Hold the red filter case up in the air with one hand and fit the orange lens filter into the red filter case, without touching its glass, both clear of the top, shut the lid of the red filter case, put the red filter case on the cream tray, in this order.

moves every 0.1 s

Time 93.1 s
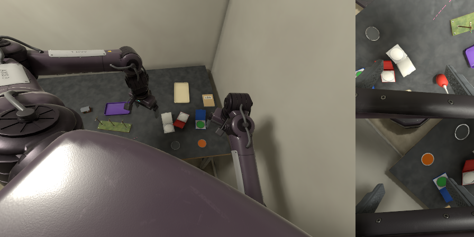C560 R550647319500600500413500550110e555617231 L464651348500600500413500550110e403554317

R500499498500500500472 L500499498500500500473
R497500498505499500500 L505501500
R491501498512497501500 L511504504500499500500
R484502496520494502500 L520508507
R477502495528492502500 L528512511501498500500
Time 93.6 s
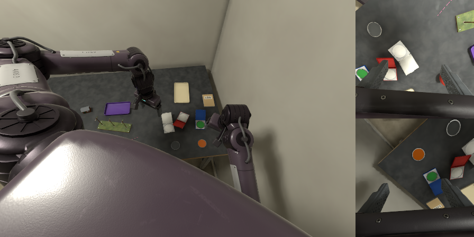C560 R545648318497597523410488543086e554619221 L470654350500600500413500549086e407556320

R473501494532493501500 L534514513501497500500
R470500493534493500500 L536515514
R467499493534493498500e544492455 L536516515500498500500
R467499491533493495500e543490472 L536516515500497500500
R470500490532494490500e527492484 L536516515
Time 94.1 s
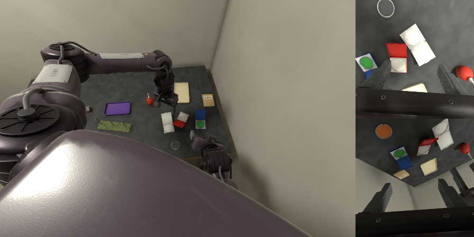C560 R527648315494566575405473516082e569618195 L490663360500600499410500544083e426565331

R472499489531494485500 L535515515501498500500
R473498489529493482500 L534514515501497500500
R474497489527492481500 L533514514
R475496490527490480500 L529512511501498500500
R476496490526489480500 L521508508
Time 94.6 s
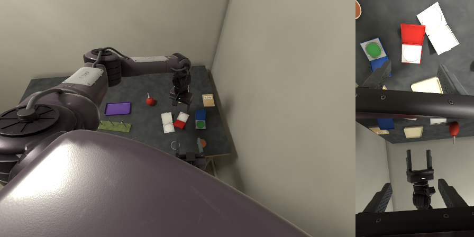C560 R512647309494520598400506493082e571617192 L507671368500600500409500541083e447572335

R480497491522490483500 L512504504
R484497492517492487500
R490498495510495493500
R496499497504498498500
hold
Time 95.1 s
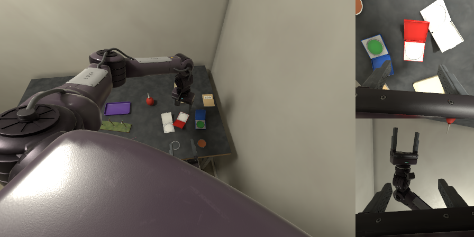C560 R506646306486500599404524486082e571617195 L509672369500600500409500541083e451573335

R501500499500500500500 L501499499
hold
hold
R500499499
hold
R500498498 L500498497
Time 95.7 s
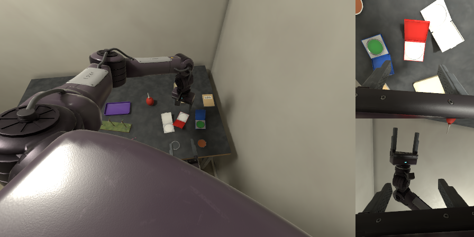C560 R506646307486500599404524486082e571617195 L509672369500600500409500541083e451573335

L500498497
hold
hold
hold
R500504499e502504504 L500503498e503501501
R500511499e502511504 L500510498e503508501
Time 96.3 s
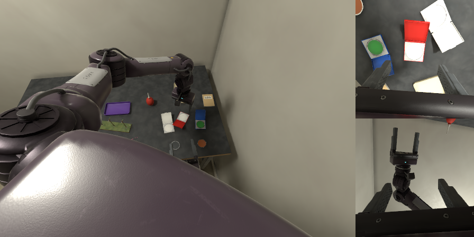C560 R506646306486500599404524486082e571617196 L509672368500600500409500540083e450572335

R500517499e501518502 L500517499e503517500
R501522499e500521501 L501523499e503522500
R501525499e499522501 L501525498e503524499
R500522499e500521501 L500522498e502523499
R500520498e500520501 L499520499e502521500
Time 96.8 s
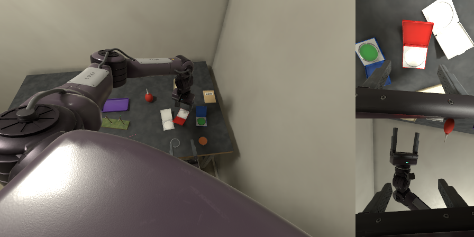C560 R506648306486500599404524486082e571617196 L509674368500600500409500541083e451573335

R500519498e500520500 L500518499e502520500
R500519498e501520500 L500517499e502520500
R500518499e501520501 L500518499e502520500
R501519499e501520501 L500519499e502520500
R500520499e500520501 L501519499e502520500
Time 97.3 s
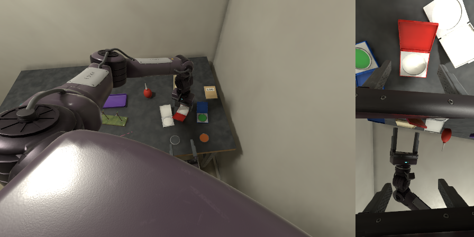C560 R506648306486500599404524486082e571617196 L509674368500600500409500541083e451573335

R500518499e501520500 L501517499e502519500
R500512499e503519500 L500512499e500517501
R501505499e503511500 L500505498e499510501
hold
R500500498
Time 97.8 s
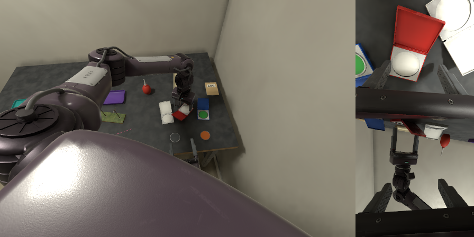C560 R506645307486500599404524486082e572617196 L509671368500600500409500541083e450572335

hold
hold
L502501496500505500500
L504502493500510500500
L505503490500513500500
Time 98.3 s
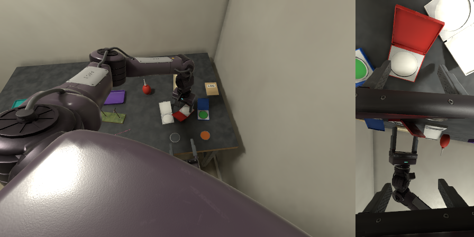C560 R506646306486500599404524486082e571617196 L510672367500600500412500547083e451572335

L505503490500514500500
L505502491500513500500
L505502492500511500500
L503501495500506500500
L500500497500502500500
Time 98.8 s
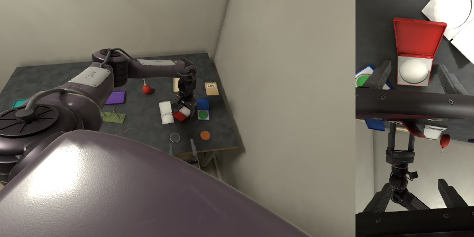C560 R506646306486500599404524486082e571617196 L512674363500600500424500565083e452572335

hold
hold
L500503499
L500506499
L500507499
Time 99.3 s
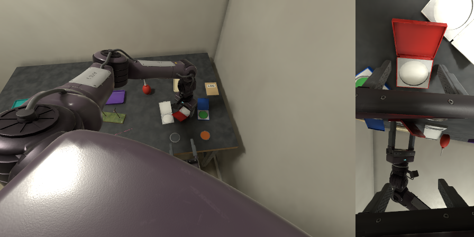C560 R506646306486500599404524486082e571617196 L512675363500600500424500565083e452573335

L500506499
L500503499
hold
hold
L500499499500500500476
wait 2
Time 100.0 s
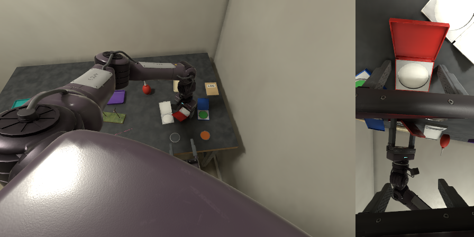C560 R506646306486500599404524486082e571617196 L512677363500600500424500565083e453574334

hold
hold
hold
hold
hold
L501488498499500499500
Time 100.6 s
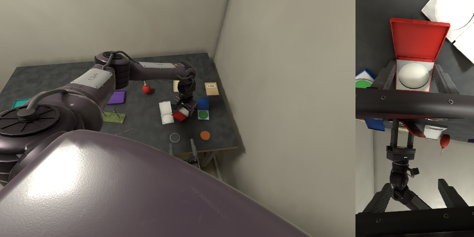C560 R506646306486500599404524486082e571617196 L512677363500600499424500565066e453574334

L501475498498501498500
L500461496498506497500
L498453492498513497500e480477505
L496459489500522498500e484477505
L494470487501530500500
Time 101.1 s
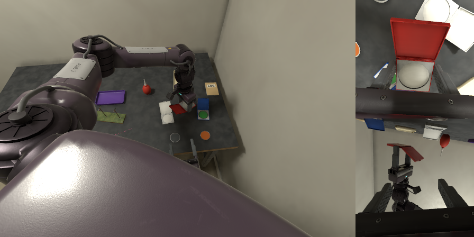C560 R506646306486500599404524486082e571617196 L511656360504600497444505583066e444564337

L494481486503533501500
L494488486504533501500
L493493486505533502500
L493494486505533502500
L494494486505533501500
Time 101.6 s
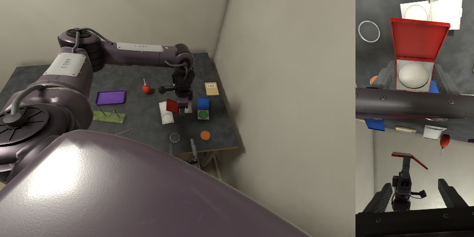C560 R506646307486500599404524486082e571617196 L507651353502600504505496600066e438559337

L495494486505533500500
L495494486504532499500e488491498
L496494486504533498500
L496493486504533497500
L495494485503533496500
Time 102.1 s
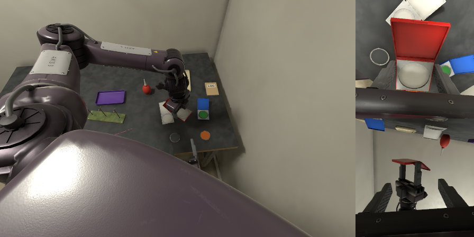C560 R506646307486500599404524486082e571617196 L505648346509599509563487577066e430556335

L496494485503533496500
R500499501 L496494485503533496500
R500499509 L496494485503532496500
R499500519 L496494486503531496500
R496500529 L497495488503525496500
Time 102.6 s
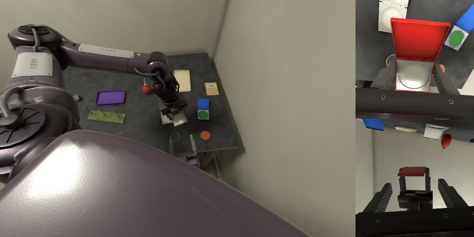C560 R506646313486500599404524487082e570618199 L502645338521598505594478526066e419554330

R495500535 L498496491502518497500
R496499534 L499498495501510499500
R497499528
R498499523
R498499518
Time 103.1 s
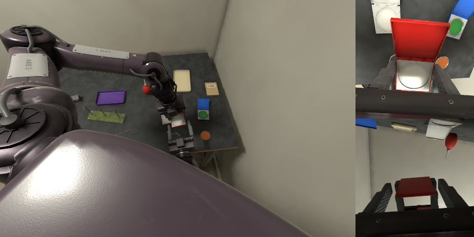C560 R503646330486500599404524487082e564620210 L502645336524597503596476514066e416553328

R499500510
hold
hold
hold
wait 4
R501499498501500500474
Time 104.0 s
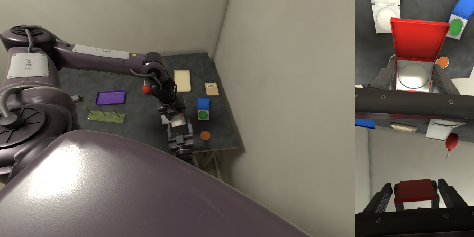C560 R503646332486500599404524486082e563620212 L502645336524597503596476514066e416553328

hold
hold
hold
hold
hold
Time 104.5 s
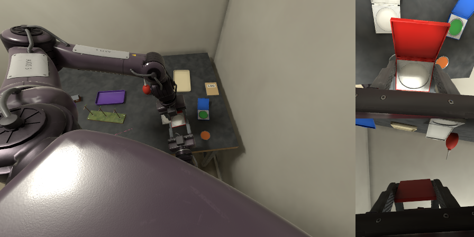C560 R503646331486500599404524487066e563620212 L502645336524597503596476514066e416553328

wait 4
L501499498500500500512
hold
R500499499500500500500
hold
L500499499
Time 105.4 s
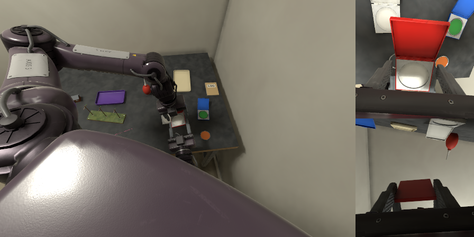C560 R503646331486500599404524486066e563620212 L502645336524597503596476514078e416553328

hold
L499493499
L496483498e496490498
L504476496500500501500e504491503
L522476492500500502500e522494514
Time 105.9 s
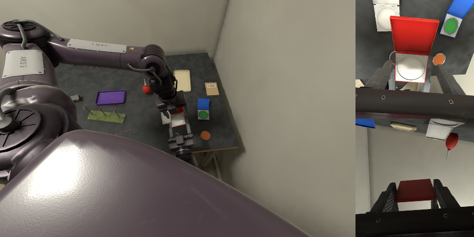C560 R503646332486500599404524486066e563620212 L504637336523597503596477514078e416550328

L538483489500500503500
L547492488499500504500
L550500487499500504500
L550505487500500504500
L545515488500500505491
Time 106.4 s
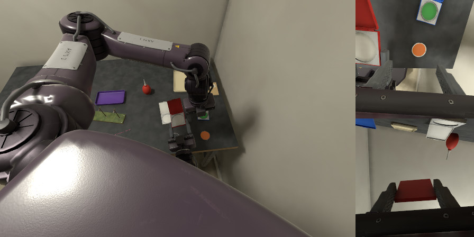C560 R503646331486500599404524486066e562620212 L529636330516599502598484514078e444551339

L538528489500500505500
L526539492499500506500e547516497
L514547495499500506500e537519494
L505551498500500505500e527524492
L500552499500500505500e521525491
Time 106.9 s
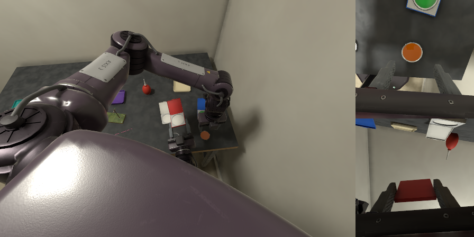C560 R503646331486500599404524486066e562620212 L539658327505600500599495514069e468561337

L498545499500500504500e518521491
L498533499500500503500
L499520499
L499508499
hold
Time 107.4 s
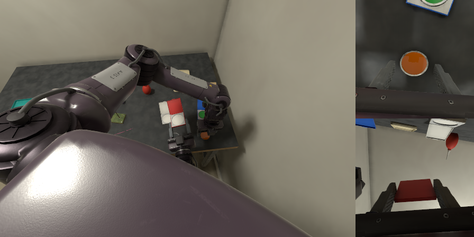C560 R503646331486500599404524486066e562620212 L539674327500600500599500514069e474569334

hold
hold
L500504499
L500509499
L499508499
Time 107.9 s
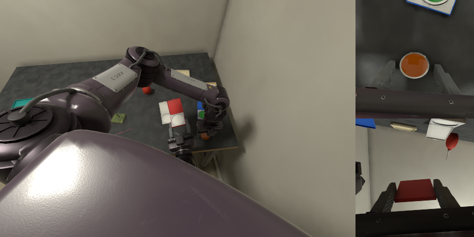C560 R503646331486500599404524486066e562620212 L539676327500600500599500514069e475570334

L499504500
L500501499
hold
L500499499
L500499499500500501478
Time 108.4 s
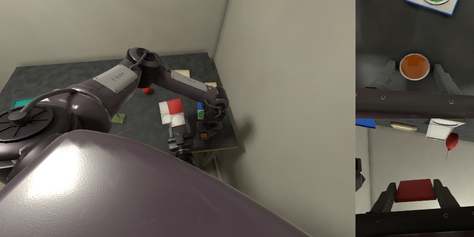C560 R503646331486500599404524486066e562620212 L539677327500600500599500514069e475570333

hold
hold
hold
hold
hold
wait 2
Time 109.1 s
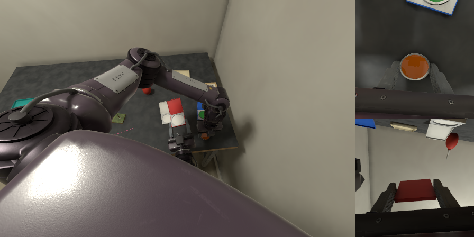C560 R503646331486500599404524486066e562620212 L539677327499600500599501514053e476570333

L500489499500500499500
L500477499501500497500
L500465500501500496500
L500456499500500496500
L501450499500501496500
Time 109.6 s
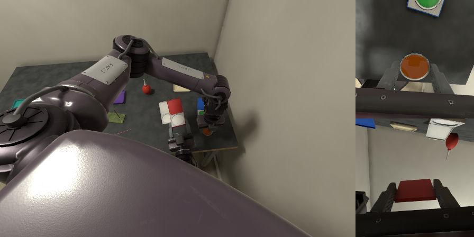C560 R503646331486500599404524486066e562620212 L539662327505600501599495514053e469564337

L500450499501501496500
L494452500501500495500e477475507
L485455501500500495500
L473463503500500495500
L463473504500500495500
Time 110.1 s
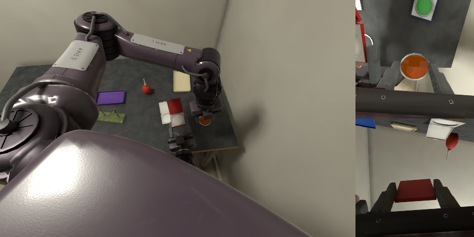C560 R503646331486500599404524486066e562620212 L532637328515599502598485514053e452551340

L456484504500500496500
L453493504500500497500
L453498504501500497500
L456501504501500497500
L467508503500500498500
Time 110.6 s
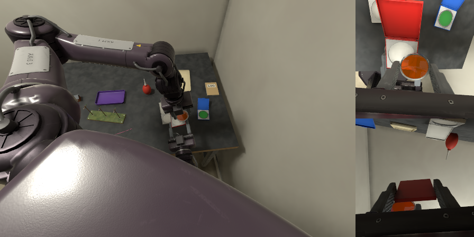C560 R503646331486500599404524486066e563620212 L506634331522597503596477514053e421550331

L479514502500500499500
L491517501500500499500
L499516500
L501510499
hold
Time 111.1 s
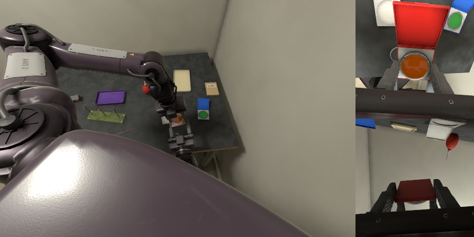C560 R503646331486500599404524486066e563620212 L502641332524597503596476513053e415552327

L500499499
hold
hold
L501501499
L502503499
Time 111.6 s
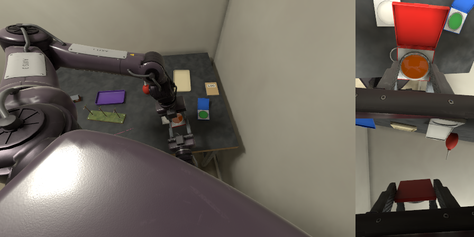C560 R503646332486500599404524486066e563620212 L502642332524597503596476514053e415552327

L502503499
L501502499
L501501498
hold
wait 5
L500499498500499500510
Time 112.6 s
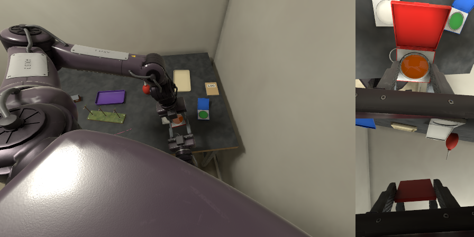C560 R503646331486500599404524487066e563620212 L502643332524597503596476514053e416553328

L500499498500499500508
hold
hold
hold
hold
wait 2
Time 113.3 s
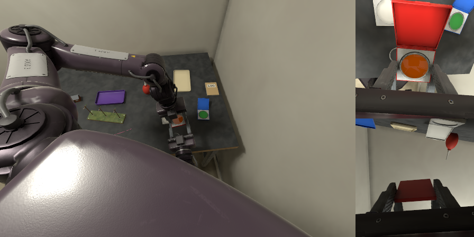C560 R503646332486500599404524486066e563620212 L502643332524597503596476514061e416553327

L497487502e495493498
L493475509500501500483e490488495
L489472524e489488494
L488476538e493490496
L490483547
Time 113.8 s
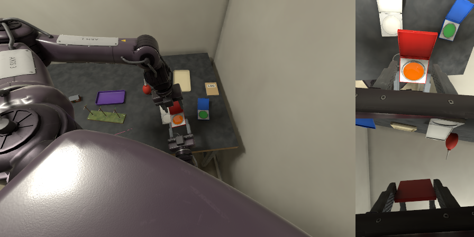C560 R503646332486500599404524486066e563620213 L498632343524597503596476514061e412548325

L493494548
L496507541
L500517529
L505526510
L508527494
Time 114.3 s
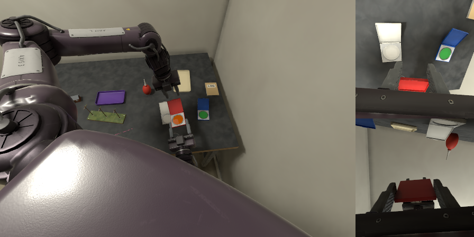C560 R503646331486500599404524486066e563620212 L497638361524597502596476514044e417550328

L504507486
L499483482
L497473479
L497476476
L499483472
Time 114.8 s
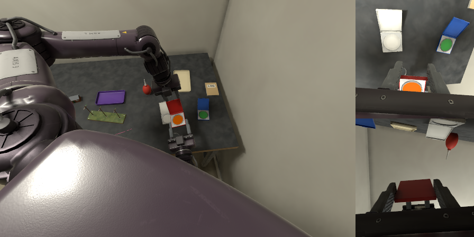C560 R503646331486500599404524486066e563620212 L497633352524597503596476514044e413549326

L503489468
L505498464
L507506463e503500502
L508511468
L508514476
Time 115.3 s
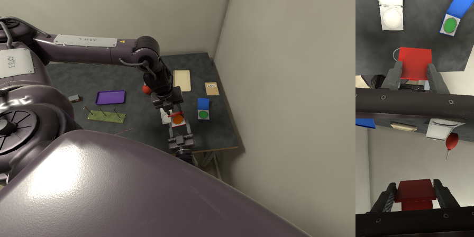C560 R503646332486500599404524486066e563620212 L499632334524597503596476514044e412548325

L506517483
L505517490
L505513496
L503510498
L501504502
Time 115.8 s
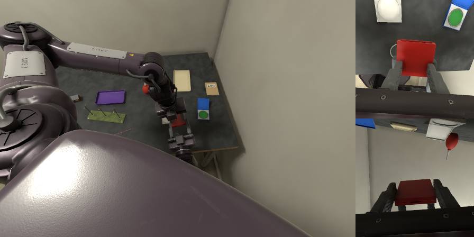C560 R503646332486500599404524486066e563620212 L502641330524597503596476514044e415551327

L499498506502499500535
L498496507509497501500
L498498505517496503500
L499499504522495504500
L500497504524494503500
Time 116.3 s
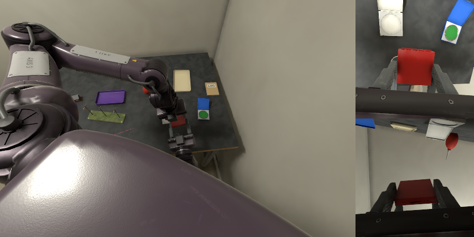C560 R503646331486500599404524486066e563620212 L501640333519595525596477514069e419552329

L499496504523494503500
L499496504520495503500
L500498501512497502500
L501499500
L500499499501500500500
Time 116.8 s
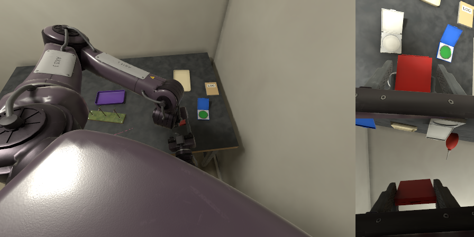C560 R503646332486500599404524486066e562620212 L501639335513584552596476514079e431556335

hold
hold
L501503499
L502506499
L503507499
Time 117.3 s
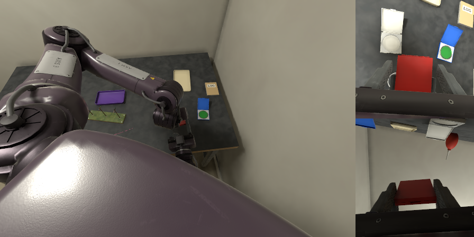C560 R503646332486500599404524486066e563620212 L501641336514584552596476514079e431557335

L502507498
L501504498
hold
hold
L501499498500500500480
hold
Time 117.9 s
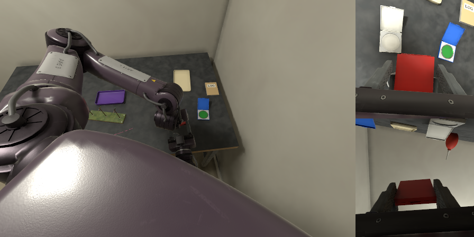C560 R503646332486500599404524486066e563620212 L502643335513584552596476514079e431558335

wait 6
R501499499500500500518 L500499499501500500504
hold
hold
hold
hold
hold
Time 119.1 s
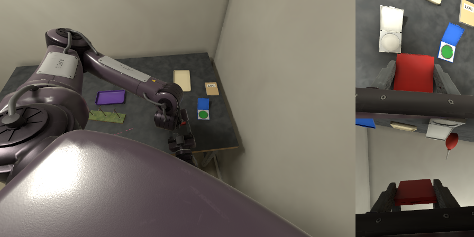C560 R503646332486500599404524486066e563620212 L502643335514584552596476514066e431558335

L500499499500500501500
hold
R500500498
hold
R500499494 L500497504
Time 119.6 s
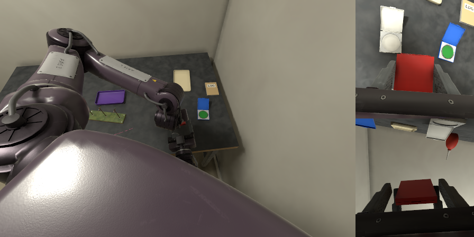C560 R503646331486500599404524486084e563620212 L501643336513584552596477514066e432558335

R502499486 L498493515e486489496
R503500475 L498494528500500501500e481487496
R504499466 L500499541500501502500e485490494
R505499466 L503504548500502503500e493492498
R504499473 L506507551500503504500e502495502
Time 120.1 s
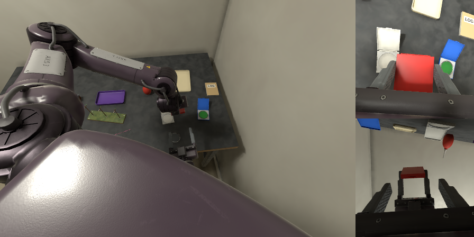C560 R505646318486500599404524486084e568619203 L501643354511585552597480513066e426553333

R503499484 L507509551500503505500
L507509551500502505500
R500500498 L506509550500502504500
L506509550500502504500
L506509550500503504500
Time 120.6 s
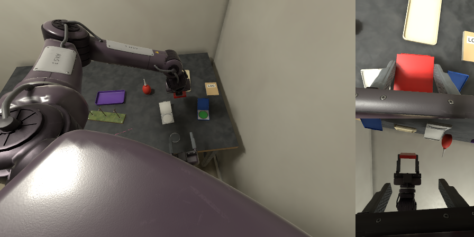C560 R506646314486500599404524486084e569619200 L504649383505586551599489509066e434554336

L507509550500503505500
L507510549500502505500
L507512548500502504500e541507505
L506519543500502504500
L504529535501502503500
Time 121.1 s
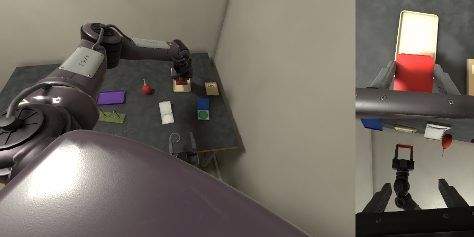C560 R506646314486500599404524486084e569618200 L507655409501587550600497504066e454558339

L503535522501501502500
L502530510
L501520501
L500509497500500501500
hold
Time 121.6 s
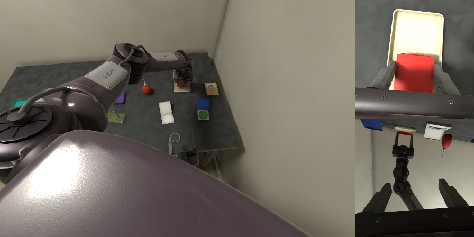C560 R505646314486500599404524486084e568618200 L508670418499587550600500503066e467569335

L500499497500500500500
hold
hold
L500503499
L501508500500501500500
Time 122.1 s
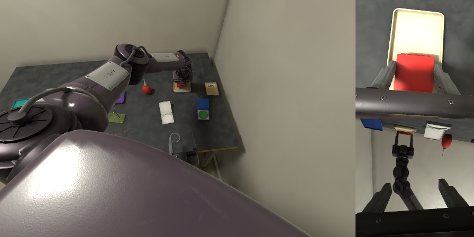C560 R505646314486500599404524486084e569619200 L508671418499587550600500503066e467570335

L501509499
L500507499
L500505498
L500503498
hold
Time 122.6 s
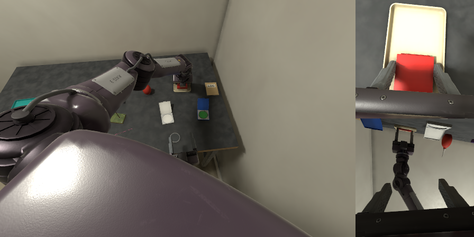C560 R505646314486500599404524486084e569619200 L508675419499587550600500502066e471573333

hold
hold
L500499499500500500500
hold
hold
hold
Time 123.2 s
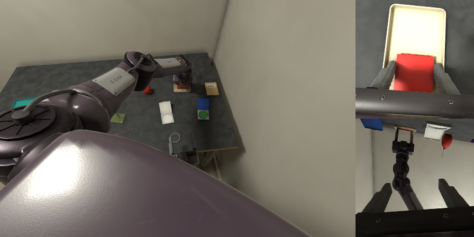C560 R505646314486500599404524486084e569619200 L509675419499586550600500502066e471573333

L500498498
hold
hold
hold
hold
L500498498500500500510
L500498498500500500506
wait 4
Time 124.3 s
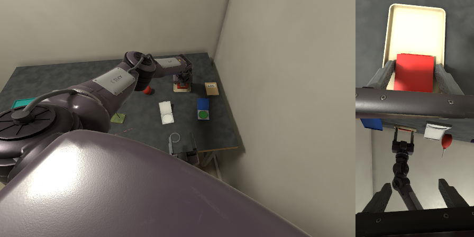C560 R505646314486500599404524486084e569619200 L509675419499587550600500502072e472573333

L499493498
L499484497
L499471496
L499458497
L500456498
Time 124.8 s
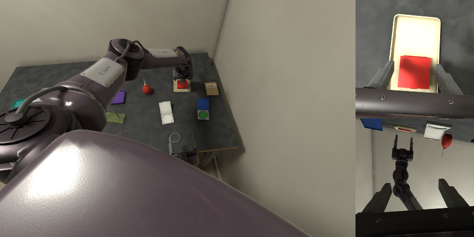C560 R505646314486500599404524486084e569618200 L508663418499586550600500502072e463564337

L500464498499500500500
L500478499
L501490499
L501498498
hold
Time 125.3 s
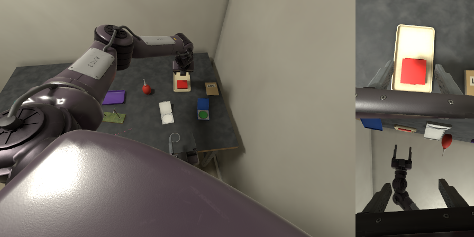C560 R505646314486500599404524486084e569618200 L508653418499587550600500502072e459558339

hold
hold
hold
hold
hold
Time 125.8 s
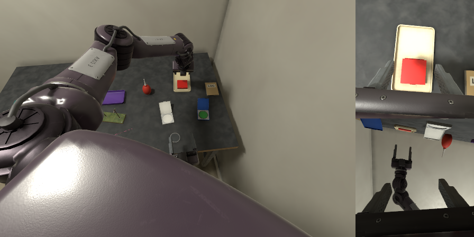C560 R505646314486500599404524486084e569619200 L508653418499587549600500502072e459558339

hold
hold
hold
hold
hold
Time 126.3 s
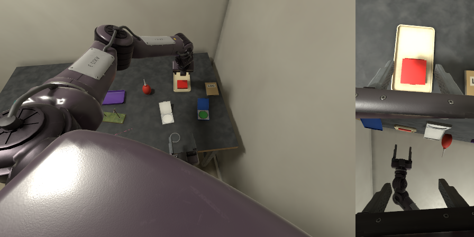C560 R505646314486500599404524486084e569619200 L508653418499587549600500502072e459558339

done
